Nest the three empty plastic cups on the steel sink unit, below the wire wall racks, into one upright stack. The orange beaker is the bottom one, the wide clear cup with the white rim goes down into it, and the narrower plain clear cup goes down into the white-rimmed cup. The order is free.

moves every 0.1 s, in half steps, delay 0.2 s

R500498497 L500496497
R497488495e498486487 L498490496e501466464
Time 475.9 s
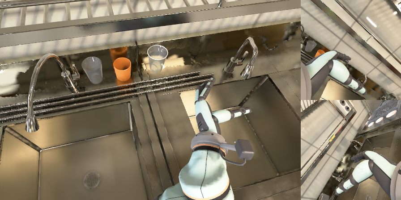C558 R676577270427508568567532567081t513490603i518589604m503590605e743610195 L547586306579507560561493421080t513510603i518411604m503411605e489636226

R497470492501500498500e495460469 L497474492501500498500e503428426
R496458489e492446459 L496460489e489458491
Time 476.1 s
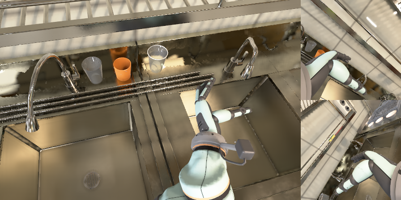C558 R676577270427508568567532567081t513490603i518589604m503590605e743610195 L547586306579507560561493421080t513510603i518411604m503411605e489635226

R499462492e491450464 L497462492e481514587
R502478504e495466475 L499476504e491534618
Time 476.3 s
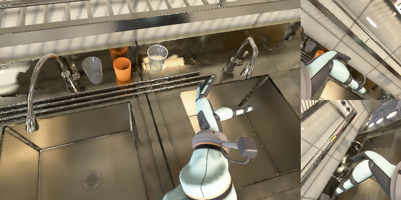C558 R676573270427508568567531568081t513490603i518589604m503590605e742605192 L547583306579507561561493421080t513510603i518411604m503411605e489628218

R504496511499500502500e498488487 L504492511499500502500e502526586
R506504508e501500498 Le504510541
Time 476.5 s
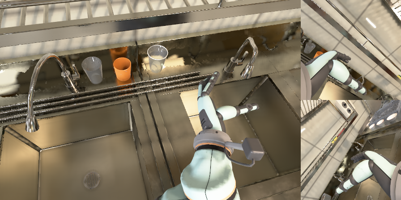C558 R676568268427507568567531568081t513490603i518589604m503590605e741599187 L546578305580506560561493421080t513510603i518411604m503411605e487629227

hold
R501494493 L501494493
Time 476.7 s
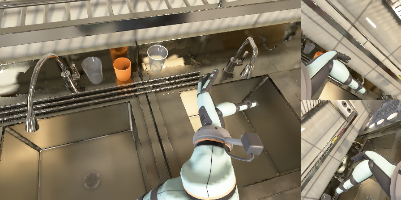C558 R676569270427508568567532567081t513490603i518589604m503590605e741597186 L547579306580507560561493421080t513510603i518411604m503411605e487633236

hold
hold
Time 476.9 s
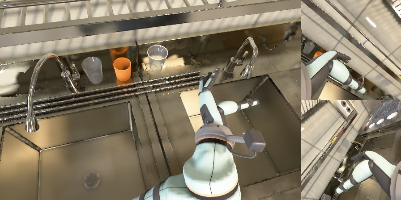C558 R677569271427507568567532567081t513490603i518589604m503590605e741598186 L547579307580507560561493421080t513510603i518411604m503411605e488633238

Lt500503499i500496498m500498499
L501498498t500510495i500488494m500492496
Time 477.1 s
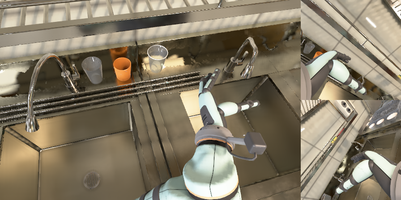C558 R676569270427507568567532567081t513490603i518589604m503590605e741597186 L547579306580507560561493421080t513510603i518411604m503411605e488633238

Lt499516491i500482489m500485491
Lt499517488i500482487m500484489
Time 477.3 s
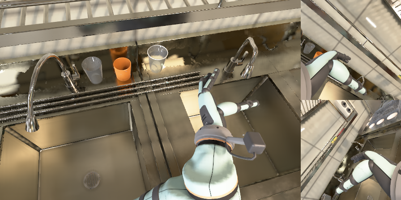C558 R676569270427507568567532567081t513490603i518589604m503590605e741597186 L547579306580507560561493421080t513512603i518410604m503409605e488633238

Li500487489m500490492
Lt499506493i500495494m500492493
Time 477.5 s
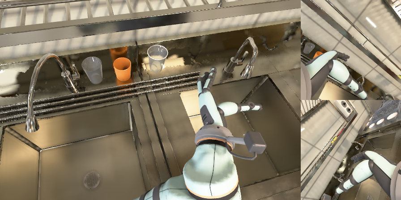C558 R676569270427507568567532567081t513490603i518589604m503590605e741597186 L547579306580507560561493421080t512522597i518400599m503400599e488633238

Lt499503497i500497496
Lt500501498
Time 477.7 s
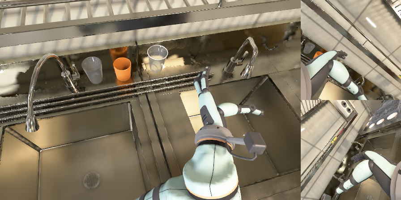C558 R676569270427507568567532567081t513490603i518589604m503590605e741597186 L547579306580507560561493421080t512529591i518392592m503393594e488633238

L498498499499498502500t502501499
L492500506499496502500
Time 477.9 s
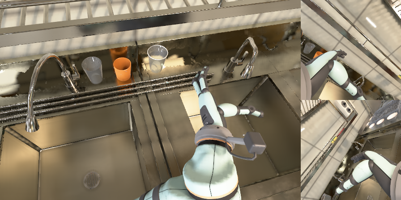C558 R676569270427507568567532567081t513490603i518589604m503590605e741597186 L547579306580507560561493421080t511531590i518391590m503390591e488633238

L483504514496494502500
L468512522493490502500
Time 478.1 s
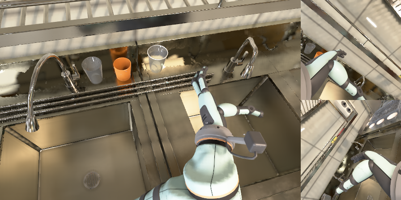C558 R676569270427507568567532567081t513490603i518589604m503590605e741597186 L547579307579508561561493421080t512531589i518390589m503389591e488633237

L455520530490484502500t500499501
L445530537488480505500t500497503i500502502m500502501
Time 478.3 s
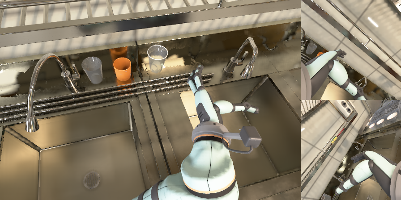C558 R676569270427507568567532567081t513490603i518589604m503590605e741597186 L544580309577510563564492423080t513531589i518390589m503389591e487632237

L435538542486478504500i500503503m500503503e502508494
L428542544487476502500t500497502i500502502m500501501e504516498
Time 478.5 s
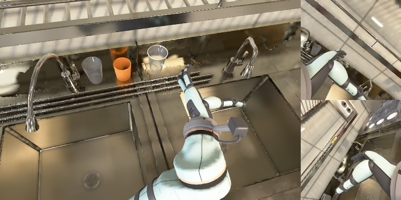C558 R676569270427507568567532567081t513490603i518589604m503590605e741597186 L539583313573513567568489428080t513531589i518390589m503389591e487633236

L427546545490474502500t500492506i500506504m500503502e506520500
L427546545492474503500t500498502i500503503m500503503
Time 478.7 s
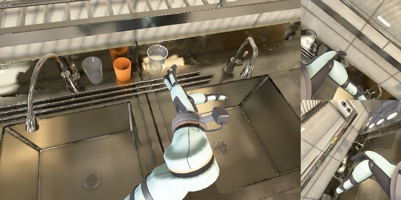C558 R676569270427507568567532567081t513490603i518589604m503590605e741598186 L531588318567518572574487434080t513529591i518392591m503391592e488634235

L425546544493472502500t500498501i500503502m500502501
L425546544495472503500t500503498m500501502
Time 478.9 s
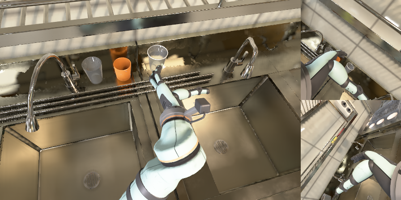C558 R676569270427507568567532567081t513490603i518589604m503590605e741598186 L523594324560521577580485442080t513525594i518395593m503392593e488636235

L427544545493472505500t499499501i500504503m500505504
L428544546492470506500
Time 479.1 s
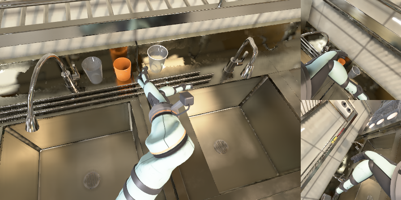C558 R676569270427507568567532567081t513490603i518589604m503590605e741598186 L514599329552523582586484451080t513525594i518396594m503394594e489638235

L428544546491470508500t500497502i500504503m500506504
L428542546488472511500t500497502i500503502
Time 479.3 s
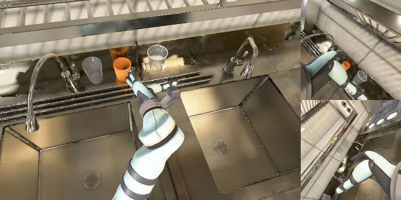C558 R676569270427507568567532567081t513490603i518589604m503590605e741598186 L506605335543527586590485460080t513525594i518398596m503396597e489640235

L428542546485472511500t500497502i500504502m500504502
L425542547484472510500t500497502i500503502m500503502
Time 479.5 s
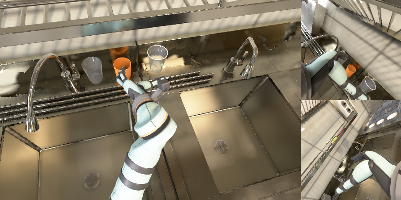C558 R676569270427507568567532567081t513490603i518589604m503590605e741598186 L498610340532531589595486471080t513524595i518400597m503399599e490640238

L428540546482472508500t500497502i500504503m500504503
L428540546481472507500t500497502
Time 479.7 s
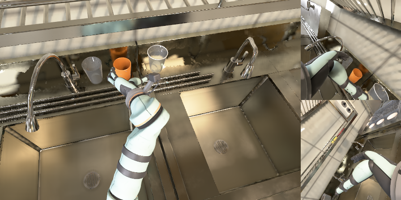C558 R676569270427507568567532567081t513490603i518589604m503590605e741597186 L489616346522538590598489481080t513521597i518402599m503401600e489639241

L428540546481472507500t500497502i500504502m500504502
L430540545483470507500t500497501
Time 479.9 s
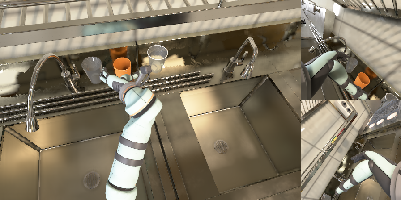C558 R676569270427507568567532567081t513490603i518589604m503590605e741597186 L481621351512545589599491492080t513520598i517404600m503403602e489637245

L430542545486470504500t500497502
L434542543489470504500i500499500e513468559
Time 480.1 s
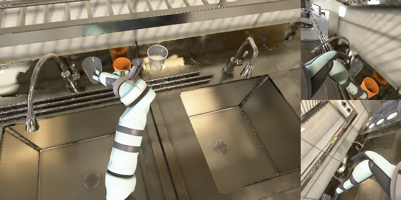C558 R676569270427507568567532567081t513490603i518589604m503590605e741597186 L473626356502552586600493503080t513518599i517406601m503405603e490634250

L439538540493470505500t500494502i500504502m500503501
L450534534495474506500t500498501i500499500m500499500
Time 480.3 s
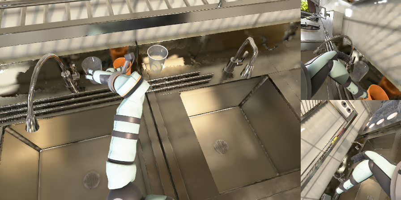C558 R676569270427507568567532567081t513490603i518589604m503590605e741597186 L465632362492556582599494514080t513516600i517407602m503406603e491632257

L461526527495480506500i501500500m500499500
L472516518496486505500t500502499i500499499
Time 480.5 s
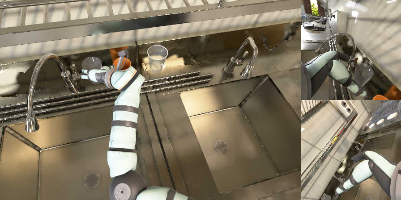C558 R676569270427507568567532567081t513490603i518589604m503590605e741598186 L458637366482558579597497524080t513513602i517408602m503408603e492628263

L482506508500492503500
L493500502502496501500
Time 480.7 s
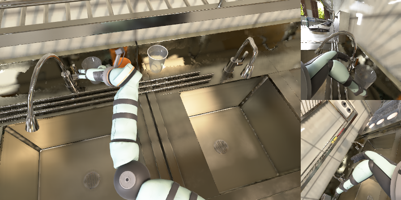C558 R676569270427507568567532567081t513490603i518589604m503590605e741598186 L454640369476559577595499531080t513514602i518407602m503406603e495627268

hold
hold
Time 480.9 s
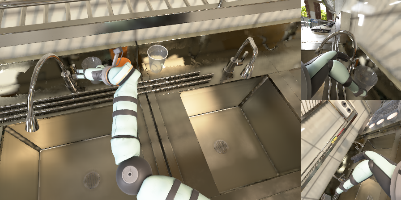C558 R676569270427507568567532567081t513490603i518589604m503590605e741598186 L452641370473559576594500533080t513514601i518407602m503406603e496626271

hold
hold
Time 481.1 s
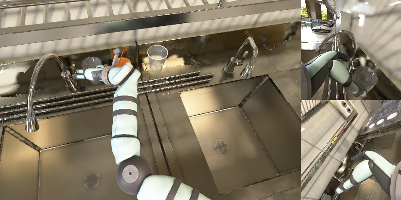C558 R676569270427507568567532567081t513490603i518589604m503590605e741598186 L452641370473559576594500534080t513514601i517407602m503406603e496626271

L501494496
L501490496
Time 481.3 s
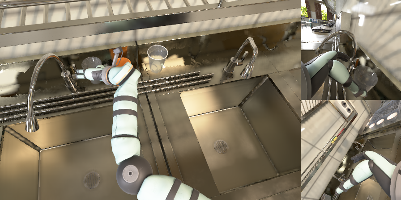C558 R676569270427507568567532567081t513490603i518589604m503590605e741598186 L452641370473559576594500534080t513514601i517407602m503406603e496626271

L501492496
hold
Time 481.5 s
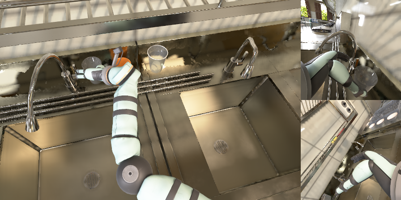C558 R676569270427507568567532567081t513490603i518589604m503590605e741598186 L452641370473559576594500534080t513514601i517407602m503406603e496626271

hold
L500500503i500499500m500502501
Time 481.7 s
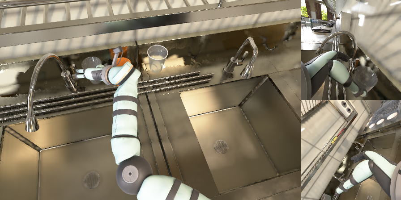C558 R676569270427507568567532567081t513490603i518589604m503590605e741598186 L452641370473559576594500534080t513514601i517407602m503406603e496626271

L497504510t500499501m500501500
L493510518t500496501i500501500m500502500
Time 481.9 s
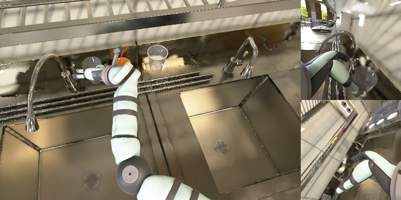C558 R676569270427507568567532567081t513490603i518589604m503590605e741598186 L452641370473559576594500534080t513514601i517407602m503406603e496626271

L492516525t500499501i500502501m500501501
L490520531t500499500i500501500m500500501
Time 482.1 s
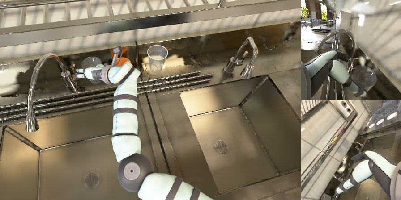C558 R676569270427507568567532567081t513490603i518589604m503590605e741598186 L451642372473559576594500534080t513514601i517406602m503408604e497626273

L488522532t500496501i500503501m500501500
L488520529t500499500i500500501m500501500
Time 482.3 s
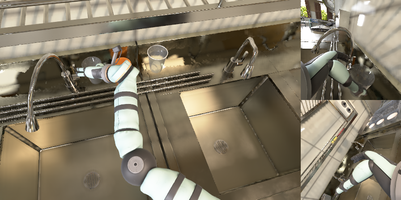C558 R676569270427507568567532567081t513490603i518589604m503590605e741598186 L450645375473559576594500534080t513513602i517408602m503408604e499626276

L491516526i500498499m500501500
L494512519t500497501i500501500m500502501
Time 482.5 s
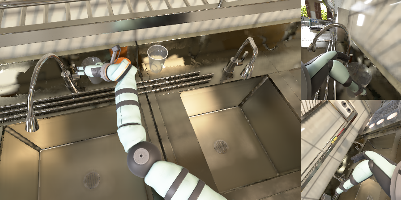C558 R676569270427507568567532567081t513490603i518589604m503590605e741598186 L449648379473559576594500534080t513511602i517409602m503409604e502626281

L497506513t500501500m500500501
Lt500500501
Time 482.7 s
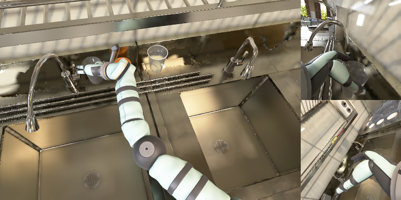C558 R676569270427507568567532567081t513490603i518589604m503590605e741598186 L448650382473559576594500534080t513511602i517407603m503409604e506627285

Lt500502500i501497499m500499500
Lt500501500
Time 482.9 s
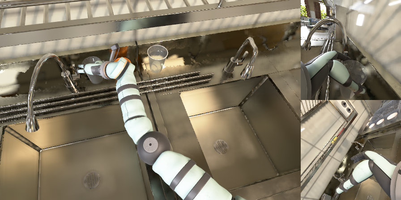C558 R676569270427507568567532567081t513490603i518589604m503590605e741598186 L447651384473559576594500534080t513510603i517412605m503410605e509628289

Li500503501m500504500
Li500511501m500509500
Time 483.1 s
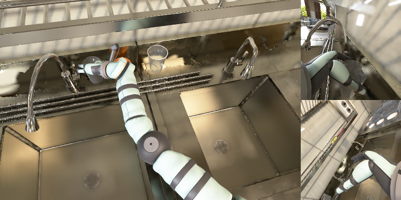C558 R676569270427507568567532567081t513490603i518589604m503590605e741598186 L447651384473559576594500534080t513512603i518411604m503409605e509628289

Li500512501m500512500
L501496496i500511500m500512500
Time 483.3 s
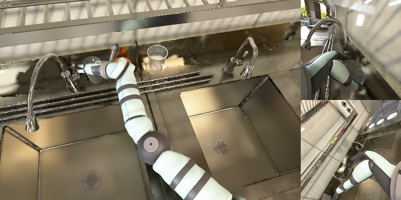C558 R676569270427507568567532567081t513490603i518589604m503590605e741598186 L447651384473559576594500534080t513512603i518412605m503411605e509628289

Li500496500m500512500
Lt500494502i500500501m500498500
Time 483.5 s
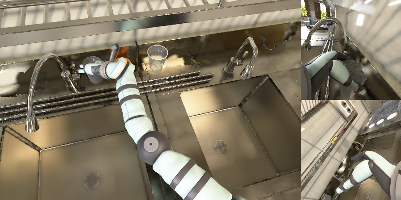C558 R676569270427507568567532567081t513490603i518589604m503590605e741598186 L447651384473559576594500534079t512513602i518420605m503419605e509628289

Lt500489503i500504500
Li500506500m500497500
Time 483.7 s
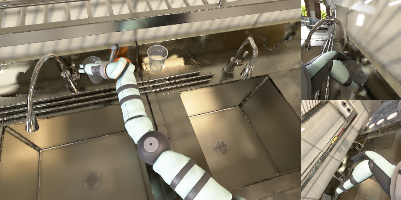C558 R676569270427507568567532567081t513490603i518589604m503590605e741598186 L447651384473559576594500534079t512514602i518419606m503424605e509628289

Lt500493502i500505500m500501500
Lt500493502i500508501m500505500
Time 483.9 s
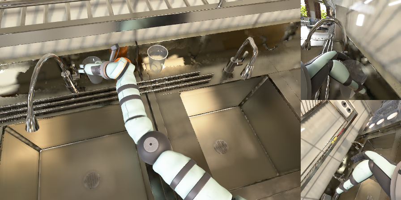C558 R676569270427507568567532567081t513490603i518589604m503590605e741598186 L447651384473559576594500534076t513510603i518420605m503420605e509628289

Li500509501
L501494496
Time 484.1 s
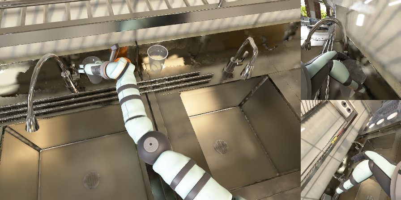C558 R676569270427507568567532567081t513490603i518589604m503590605e741598186 L447651384473559576594500534075t513508604i518420605m503420605e509628289

L501482496
L501464496
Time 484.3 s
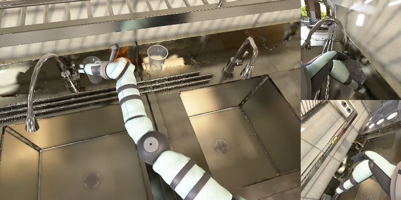C558 R676569270427507568567532567081t513490603i518589604m503590605e741598186 L447651383473559576594500534075t512509604i518421605m503421605e509628289

L501442496
L503424497
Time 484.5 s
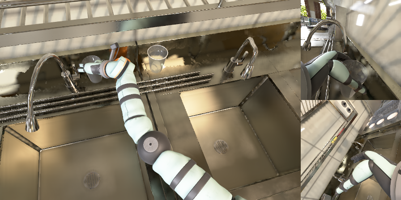C558 R676569270427507568567532567081t513490603i518589604m503590605e741598186 L447649384473559576594500534074t512509604i518422605m503422605e509627289

L510414498
L518412500499502502500
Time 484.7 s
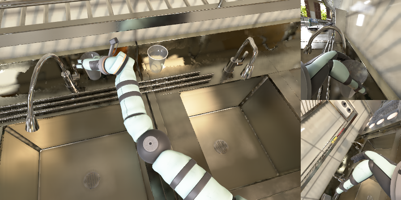C558 R676569270427507568567532567081t513490603i518589604m503590605e741598186 L447642384473559576594500534074t512509604i518422605m503422605e508625289

L536418504499506502500e502464504
L550430509500508500500
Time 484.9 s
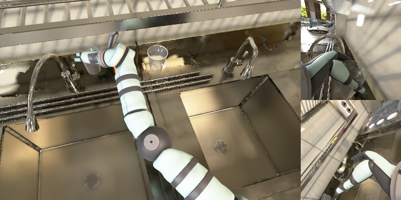C558 R676569270427507568567532567081t513490603i518589604m503590605e741598186 L448633384473559576594500533074t512509604i518422605m503422605e509621290

L566452512501508498500
L578474517501510498500
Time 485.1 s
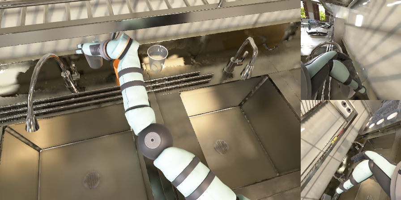C558 R676569270427507568567532567081t513490603i518589604m503590605e741598186 L453625385475560576595501531074t512509604i518422605m503422605e509617290

L587488519500512500500
L595494521500514500500
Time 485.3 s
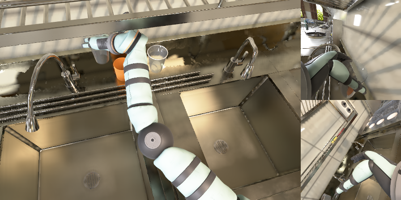C558 R676569270427507568567532567081t513490603i518589604m503590605e741598186 L461621387477559577596500528074t512509604i518422605m503422605e509615290

L600498522500516500500
L602498522500516500500
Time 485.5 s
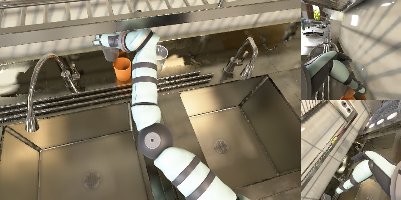C558 R676569270427507568567532567081t513490603i518589604m503590605e741598186 L470620390481559578597501524074t512509604i518422605m503422605e509616290

L602496522500516500500e521512521
L600496522501514498500e526510525
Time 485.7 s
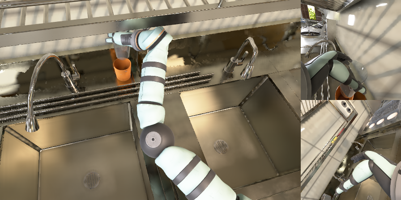C558 R676569270427507568567532567081t513490603i518589604m503590605e741598186 L482620393485559579598501518074t512509604i518422605m503422605e510618291

L592496521501514498500
L584498519500514500500
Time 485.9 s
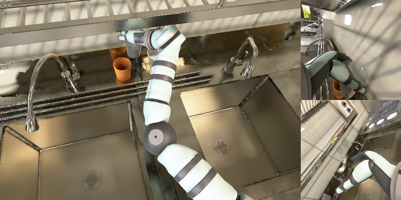C558 R676569270427507568567532567081t513490603i518589604m503590605e741597186 L493620395489559580599501513074t512509604i518422605m503422605e512620293

L572496514500512500500
L560496513501510498500
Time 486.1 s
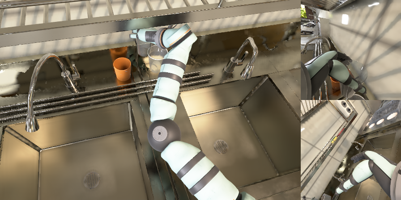C558 R676569270427507568567532567081t513490603i518589604m503590605e741598186 L503620398493559580600501508074t512509604i518422605m503422605e515621296

L543496508
L527496502500504500500
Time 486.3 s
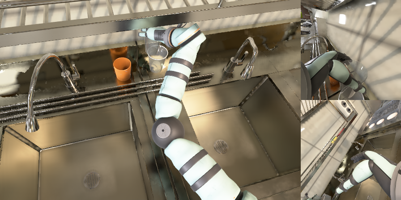C558 R676569270427507568567532567081t513490603i518589604m503590605e741597186 L510620400496559580600501504074t512509604i518422605m503422605e518623298

L513496498t500493502i499506500m500502500
L503496497
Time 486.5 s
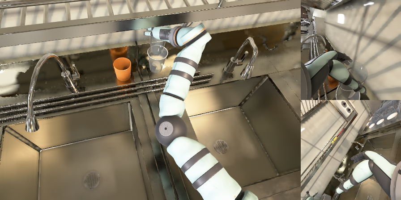C558 R676569270427507568567532567081t513490603i518589604m503590605e741597186 L515620401498559581600500502074t512509604i518422605m503422605e520624300

L500496497
hold
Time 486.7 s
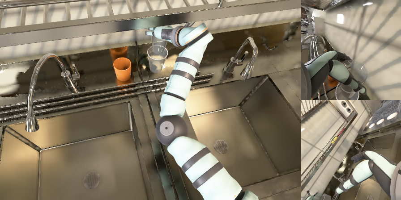C558 R676569270427507568567532567081t513490603i518589604m503590605e741597186 L516620401498559580600501501075t512510603i518422605m503422605e521624300

hold
hold
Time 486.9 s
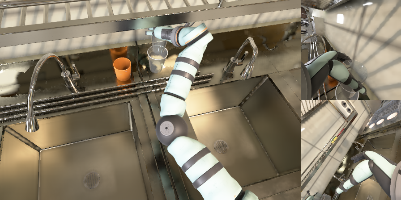C558 R676569270427507568567532567081t513490603i518589604m503590605e741597186 L516620401499559580600501501075t512510603i517422605m503422605e521624300

hold
L498496496
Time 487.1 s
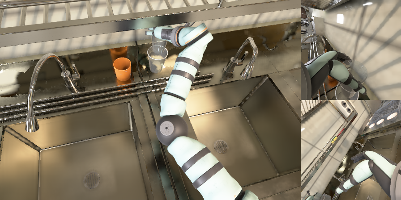C558 R676569270427507568567532567081t513490603i518589604m503590605e741597186 L516620401499559580600501501075t512510603i517422605m503422605e521624300

hold
hold
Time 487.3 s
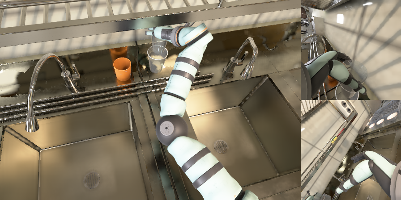C558 R676569270427507568567532567081t513490603i518589604m503590605e741597186 L516620401499559580600501501075t512510603i517422605m503422605e521624300

hold
L501508493
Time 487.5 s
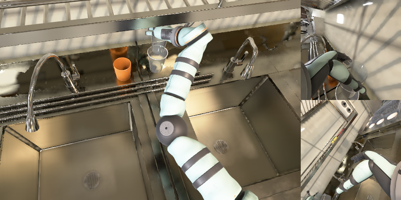C558 R676569270427507568567532567081t513490603i518589604m503590605e741597186 L515620401499559580600500501075t512510603i517422605m503422605e521624300

L502520491
L502536491499500502500
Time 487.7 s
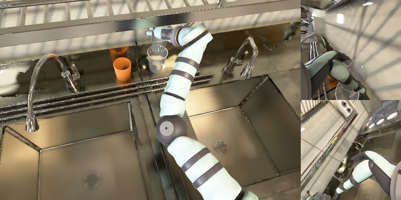C558 R676569270427507568567532567081t513490603i518589604m503590605e741597186 L515620401499559580600501501075t512510603i517422605m503422605e521624300

L502548491
L501554493498500499500e494520492
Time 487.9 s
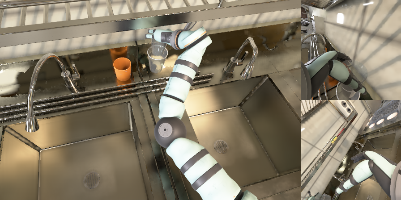C558 R676569270427507568567532567081t513490603i518589604m503590605e741597186 L516624401498559580600501501075t512510603i517422605m503422605e520625299

L501554496e495518493
L500548497
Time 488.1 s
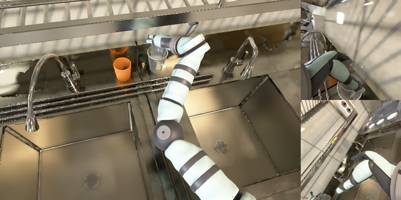C558 R676569270427507568567532567081t513490603i518589604m503590605e741597186 L516630400498560580600501501075t512510603i517422605m503422605e519628298

L500538497e507528498
L501524496e510528501
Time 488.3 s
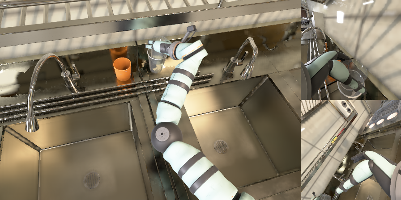C558 R676569270427507568567532567081t513490603i518589604m503590605e741597186 L516637400499560580600501501075t512510603i517422605m503422605e518630297

L501516496e510524501
L501510496e510520503
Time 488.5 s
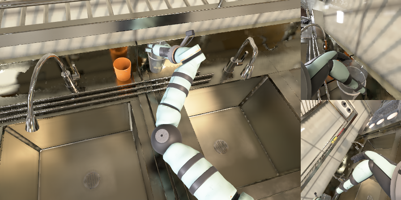C558 R676569270427507568567532567081t513490603i518589604m503590605e741597186 L516641400499560580600501501075t512510604i517422605m503422605e518632296

L500504497t500495502i500505501m500501500e510516503
Lt500498500i500502500
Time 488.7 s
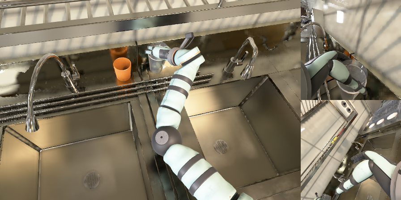C558 R676569270427507568567532567081t513490603i518589604m503590605e741597186 L516643400499560580600501501075t512510604i517422605m503422605e519635296

Lt500501500i500499500m500499500
L501496496t500502499
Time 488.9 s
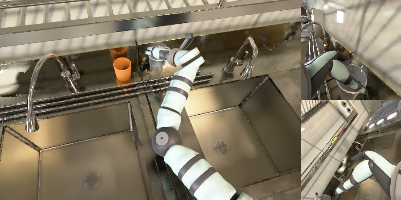C558 R676569270427507568567532567081t513490603i518589604m503590605e741597186 L516644400499560580600501501075t512510603i518422605m503421605e519637296

Lt500502499i500498500m500497500
Lt500503498i500497500m500497500
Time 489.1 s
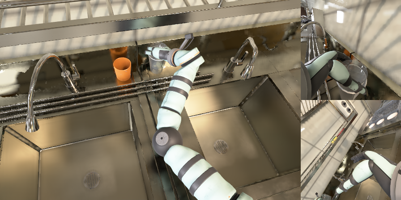C558 R676569270427507568567532567081t513490603i518589604m503590605e741597186 L516643400499560580600501501077t512511603i518421605m503421605e519637296

Lt500506497i500493500m500492500
Lt501511494i500484495m500484496
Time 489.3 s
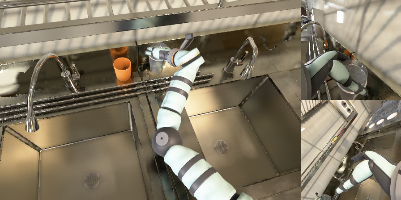C558 R676569270427507568567532567081t513490603i518589604m503590605e741597186 L516644400499560580600501501079t512512602i518420605m503420605e519637296

Li500486494m500485495
Lt498505497m500490496
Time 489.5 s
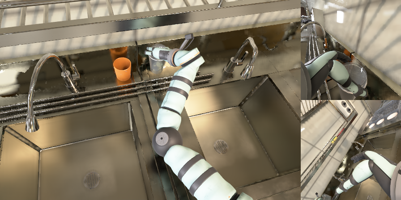C558 R676569270427507568567532567081t513490603i518589604m503590605e741597186 L516644400499560580600501501080t512515601i518415605m503415605e519637296

Lt500499500i500496498
hold
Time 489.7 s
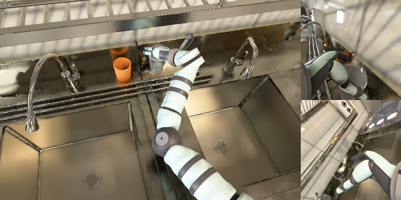C558 R676569270427507568567532567081t513490603i518589604m503590605e741597186 L516644400499560580600501501080t513522597i518405601m503404602e519637296

L500496497t502498502
Lt502498501
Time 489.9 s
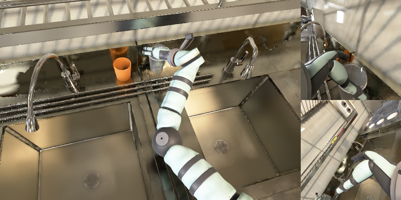C558 R676569270427507568567532567081t513490603i518589604m503590605e741597186 L516644400499560580600501501080t512521597i518403599m503402601e519637296

Lt500499501
Lt499499500
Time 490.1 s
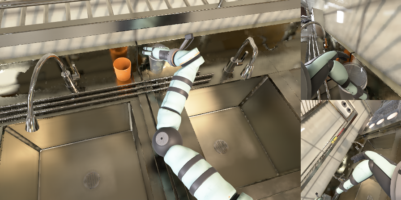C558 R676569270427507568567532567081t513490603i518589604m503590605e741597186 L516644400499560580600501501080t514520598i518403600m503402601e519637296

hold
hold
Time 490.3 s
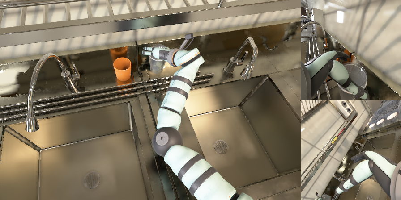C558 R676569270427507568567532567081t513490603i518589604m503590605e741597186 L516644400499560580600501501080t514519599i518403600m503402601e519637296

L501502498
L501508498
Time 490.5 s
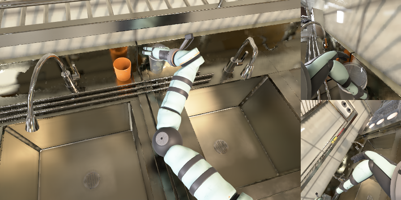C558 R676569270427507568567532567081t513490603i518589604m503590605e741597186 L516644400499560580600501501080t513519599i518403600m503402601e519637296

L503514500
L503518500503500500500t500498501i500502501m500502501e510520501
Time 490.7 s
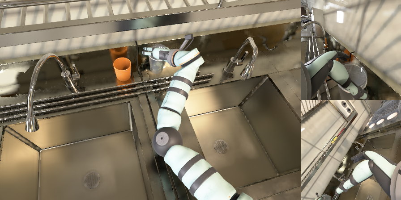C558 R676569270427507568567532567081t513490603i518589604m503590605e741597186 L516645400499560580600501501080t513519599i518403600m503402601e519637296

L503516497t500497501i500503501m500501500e510524498
L501510496t500499501i500502501m500502501e508518499
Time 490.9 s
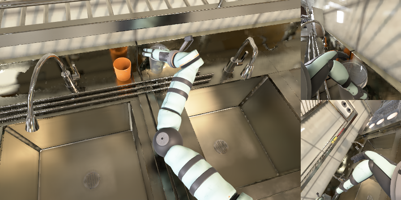C558 R676569270427507568567532567081t513490603i518589604m503590605e741597186 L516647401498560580600501501080t513519599i518403600m503402601e520638296

L500504497t500499501i500502501m500501500e507510501
L500498497t500495502i500504502m500502501
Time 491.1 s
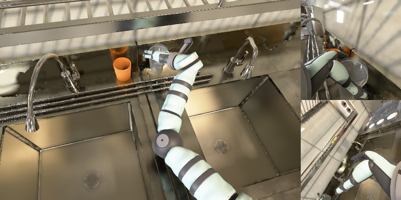C558 R676569270427507568567532567081t513490603i518589604m503590605e741597186 L516649401499560580600500501080t513517600i518405600m503404601e520641296

Lt500499500i500499500m500500501
Lt500498500i500501500m500501500
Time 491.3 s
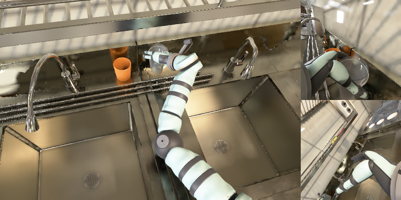C558 R676569270427507568567532567081t513490603i518589604m503590605e741598186 L516649401499559580600500501080t513517600i518406601m503404601e521642296

Lt500501500i500501501m500501501
Lt500495503i500507503m500507503
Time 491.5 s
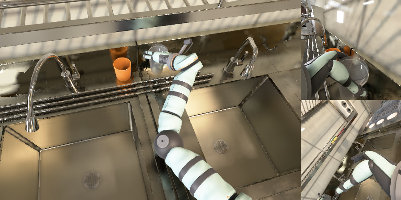C558 R676569270427507568567532567081t513490603i518589604m503590605e741597186 L516649401499559580600501501080t513514601i518406601m503405602e521642296

Lt500491504i500510504m500511503
Lt500489503i500511503m500511502
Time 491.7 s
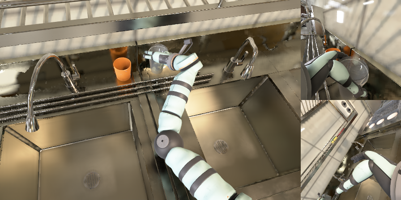C558 R676569270427507568567532567081t513490603i518589604m503590605e741598186 L516649401499559580600501501080t513515601i518407602m503406602e521642296

Lt500490502i500504501m500510501
Lt500504498i500495498m500512500
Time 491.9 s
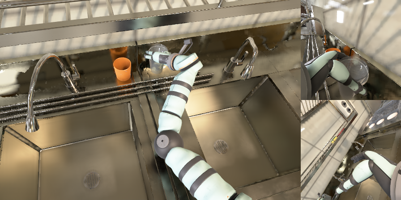C558 R676569270427507568567532567081t513490603i518589604m503590605e741598186 L516649401499559580600501501080t513510603i518413604m503413605e521642296

Lt500504499i500504501m500501500
Lt500498501i500507502
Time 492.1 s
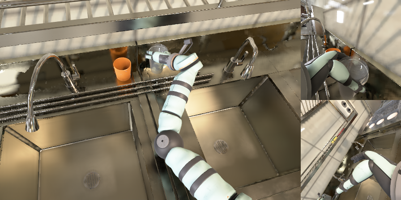C558 R676569270427507568567532567081t513490603i518589604m503590605e741598186 L516649401499559580600501501079t513507604i518414605m503417605e521642296

Lt500491502i500510502
Li500505501m500501500
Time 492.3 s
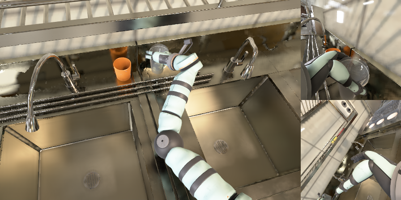C558 R676569270427507568567532567081t513490603i518589604m503590605e741598186 L516649401499559580600501501080t513512602i518414605m503419605e521642296

Lt500489503i499509500m500507500
Li499510501m500508500
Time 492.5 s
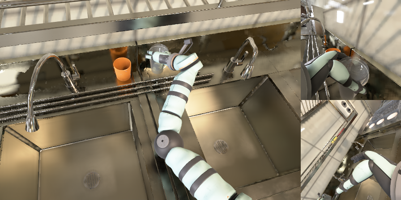C558 R676569270427507568567532567081t513490603i518589604m503590605e741598186 L516649401499559580600501501079t513509603i518417605m503417605e521642296

hold
Li500507501m500505500
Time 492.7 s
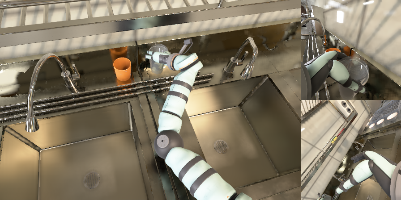C558 R676569270427507568567532567081t513490603i518589604m503590605e741598186 L516649401499559580600501501078t513509603i518418605m503419605e521642296

L500494497
L500482497
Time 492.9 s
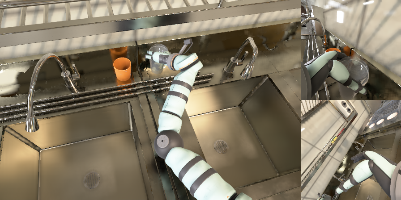C558 R676569270427507568567532567081t513490603i518589604m503590605e741598186 L516649401499559580600501501078t513510603i518419605m503419605e521642296

L500466497
L501446496
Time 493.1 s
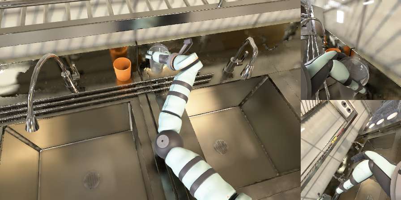C558 R676569270427507568567532567081t513490603i518589604m503590605e741598186 L516649401499560580600500501078t513510603i518419605m503419605e521642296

L497428495
L479422490500496500500
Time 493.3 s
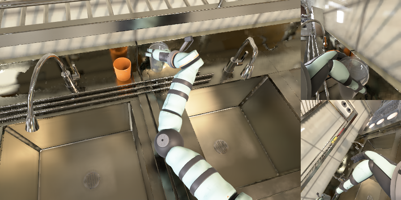C558 R676569270427507568567532567081t513490603i518589604m503590605e741598186 L516645401499560580600500501078t513510603i518419605m503419605e521641296

L459428486499492502500
L438442481500490500500e484464497
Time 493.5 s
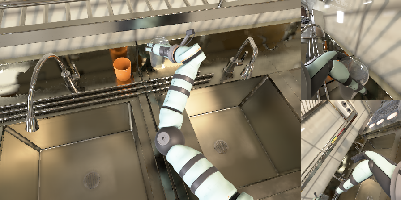C558 R676569270427507568567532567081t513490603i518589604m503590605e741597186 L515637400498560580600500502077t513509603i518419605m503419605e521638297

L420460476500486500500e476468488
L407478473500484500500
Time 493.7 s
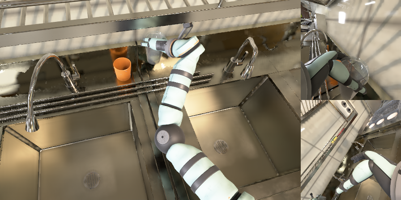C558 R676569270427507568567532567081t513490603i518589604m503590605e741597186 L510630399496560580600501505077t513509604i518419605m503419605e521635298

L406492472502484501500
L410496473502484501500
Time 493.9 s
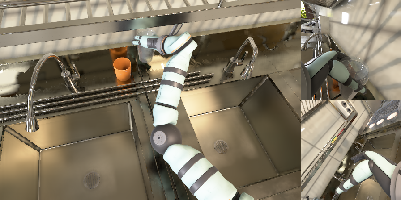C558 R676569270427507568567532567081t513490603i518589604m503590605e741597186 L500627396491560579599500511077t513509604i518419605m503419605e518631296

L420496476500486500500
L440496480500490500500
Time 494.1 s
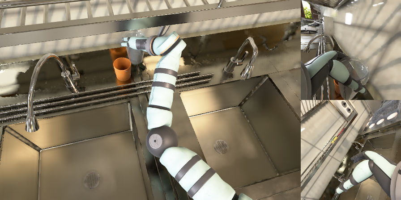C558 R676569270427507568567532567081t513490603i518589604m503590605e741597186 L489627394487560579599501516077t513509604i518419605m503419605e514629294

L462496486502492501500
L482494490
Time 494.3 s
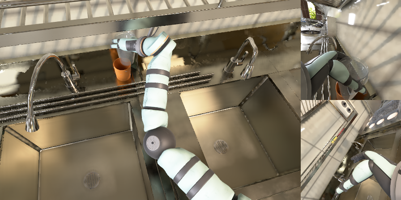C558 R676569270427507568567532567081t513490603i518589604m503590605e741597186 L481627392483560578598500521077t513509604i518419605m503419605e513628293

hold
L501496496499500502500
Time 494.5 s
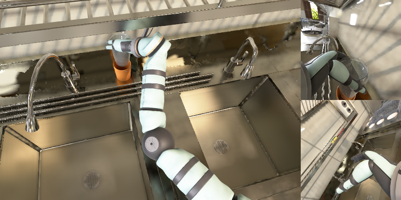C558 R676569270427507568567532567081t513490603i518589604m503590605e741597186 L477627391481559578597500523077t513509604i518419605m503419605e512628292

hold
hold
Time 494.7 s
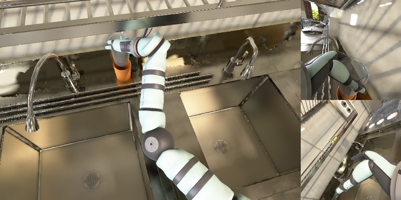C558 R676569270427507568567532567081t513490603i518589604m503590605e741597186 L477626390481559578597501523077t513509604i518419605m503419605e511627292

L501502496
L502508494
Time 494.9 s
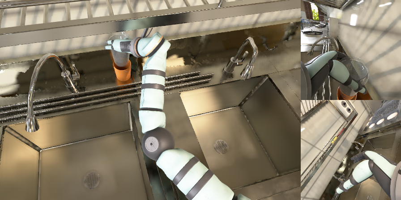C558 R676569270427507568567532567081t513490603i518589604m503590605e741597186 L477627390481560578597501523077t513509604i518419605m503419605e512627292

L502516494
L502522494
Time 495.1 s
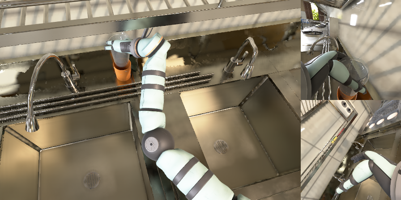C558 R676569270427507568567532567081t513490603i518589604m503590605e741597186 L477627390481560578597501523077t513509604i518419605m503419605e511628292

L502526494e497510497
L501528496
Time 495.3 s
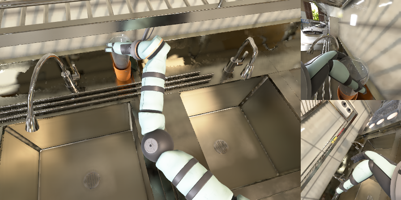C558 R676569270427507568567532567081t513490603i518589604m503590605e741597186 L477630390481560578597501523077t513509604i518419605m503419605e511629291

L501524496
L501522496
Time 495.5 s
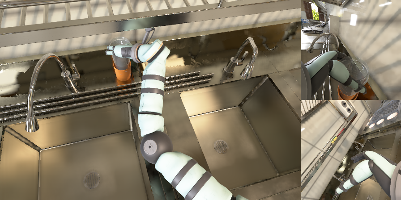C558 R676569270427507568567532567081t513490603i518589604m503590605e741597186 L477633390481560578597501523077t513509604i518419605m503419605e511630290

L500516497
L500512497
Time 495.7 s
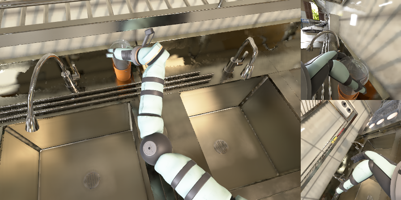C558 R676569270427507568567532567081t513490603i518589604m503590605e741597186 L477637390481560578597501523077t513509604i518419605m503419605e510632289

L501508496
L501504496
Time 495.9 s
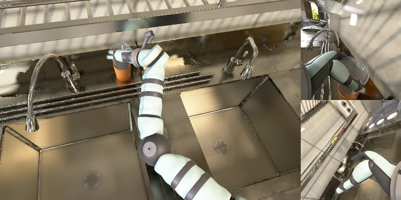C558 R676569270427507568567532567081t513490603i518589604m503590605e741597186 L477639390481560578597501523077t513509604i518419605m503419605e510633289

hold
hold
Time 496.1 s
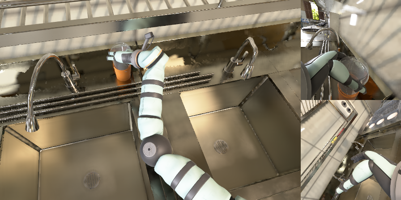C558 R676569270427507568567532567081t513490603i518589604m503590605e741597186 L477640390481560578597501523077t513509604i518419605m503419605e510634289

hold
L501496496t499495501i500504500m500503500
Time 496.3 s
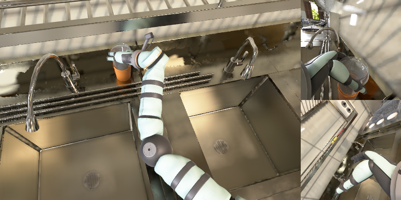C558 R676569270427507568567532567081t513490603i518589604m503590605e741597186 L477640390481560578597501523077t513509604i518419605m503419605e510634289

Lt500501500i500500501m500501500
L502496494i500499500m500499500
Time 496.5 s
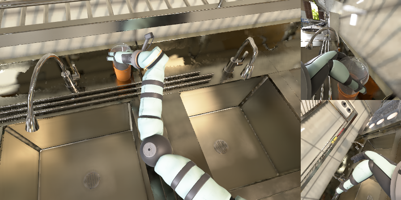C558 R676569270427507568567532567081t513490603i518589604m503590605e741597186 L477640390481560578597501523077t513509604i518419605m503419605e510634289

Lt500501500i500498500m500498500
L501496493t500501500i500499500m500497500
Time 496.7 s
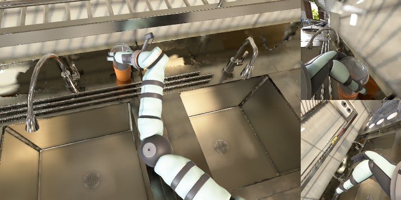C558 R676569270427507568567532567081t513490603i518589604m503590605e741597186 L477640390481560578597501523080t513511603i518417605m503419605e510634289

L502494491i500498500m500497500
L504490483t500506497i500491498m500490499
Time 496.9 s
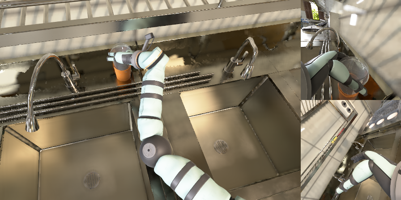C558 R676569270427507568567532567081t513490603i518589604m503590605e741597186 L478640389481560578597501523080t513512603i518416605m503417605e510634289

L506484471t499511494i500484493m500486495
L511476454t498509494i500487493m500487494
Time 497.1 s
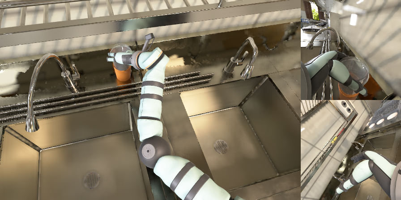C558 R676569270427507568567532567081t513490603i518589604m503590605e741597186 L478640388481560578597501523080t513513602i518414605m503415605e510634288

L517468438t500504497i500492495e488536471
L519462426t500499500i500496497e494546471
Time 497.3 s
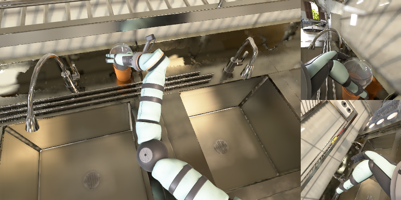C558 R676569270427507568567532567081t513490603i518589604m503590605e741597186 L479638385481560578597501523080t513520599i518404601m503406602e508635286

L518460423i500496497e505554478
L517462425i500497497e510548485
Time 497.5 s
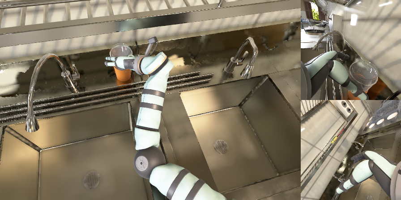C558 R676569270427507568567532567081t513490603i518589604m503590605e741597186 L481635378481560578597501523080t512522597i518402600m503401599e506639282

L516466432
L513474448
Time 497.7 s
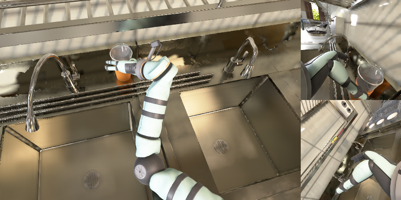C558 R676569270427507568567532567081t513490603i518589604m503590605e741597186 L482631369481560578597501523080t513520598i518402600m503400599e506645279

L509482465
L506488481
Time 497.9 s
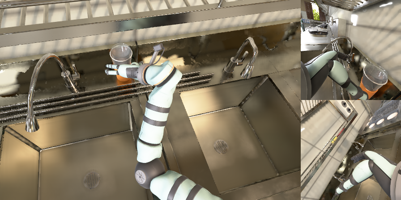C558 R676569270427507568567532567081t513490603i518589604m503590605e741597186 L484628362481559578597501523080t513520598i518402600m503400599e507649277

hold
hold
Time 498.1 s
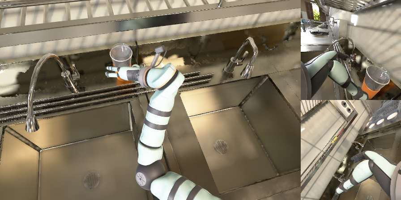C558 R676569270427507568567532567081t513490603i518589604m503590605e741597186 L485626360481560578597501523080t513520598i518402600m503400599e507651276

hold
L500496497
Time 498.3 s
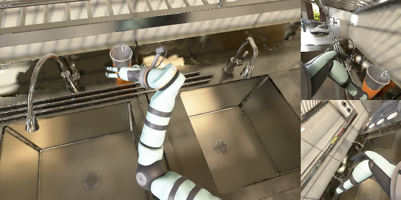C558 R676569270427507568567532567081t513490603i518589604m503590605e741597186 L485626359481560578597501523080t513520598i518402600m503400599e507651276

hold
hold
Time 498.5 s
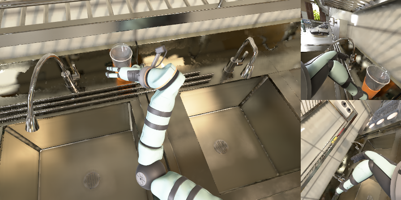C558 R676569270427507568567532567081t513490603i518589604m503590605e741597186 L485626359481560578597501523080t513520598i518402600m503400599e507651276

hold
hold
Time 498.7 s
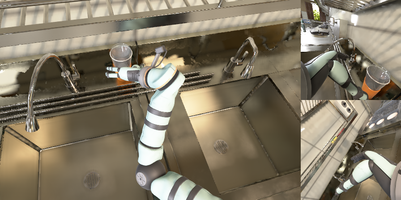C558 R676569270427507568567532567081t513490603i518589604m503590605e741597186 L485626359481560578597501523080t513520598i518402600m503400599e507651276

hold
hold
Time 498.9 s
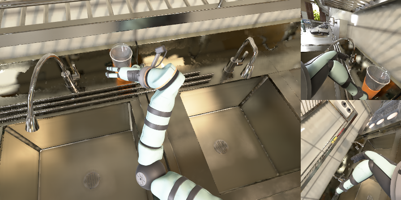C558 R676569270427507568567532567081t513490603i518589604m503590605e741597186 L485626359481560578597501523080t513520598i518402600m503400599e507651276

hold
hold
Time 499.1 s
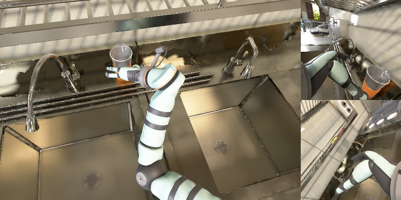C558 R676569270427507568567532567081t513490603i518589604m503590605e741597186 L485626359481560578597501523080t513520598i518402600m503400599e507651276

hold
hold
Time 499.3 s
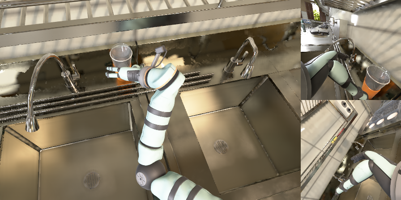C558 R676569270427507568567532567081t513490603i518589604m503590605e741597186 L485626359481560578597501523080t513520598i518402600m503400599e507651276

hold
hold
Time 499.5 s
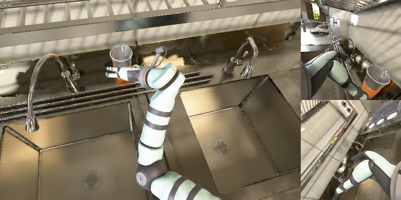C558 R676569270427507568567532567081t513490603i518589604m503590605e741597186 L485626359481560578597501523080t513520598i518402600m503400599e507651276

hold
hold
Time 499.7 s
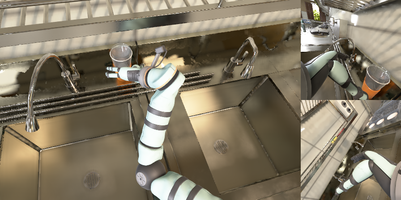C558 R676569270427507568567532567081t513490603i518589604m503590605e741597186 L485626359481560578597501523080t513520598i518402600m503400599e507651276

done
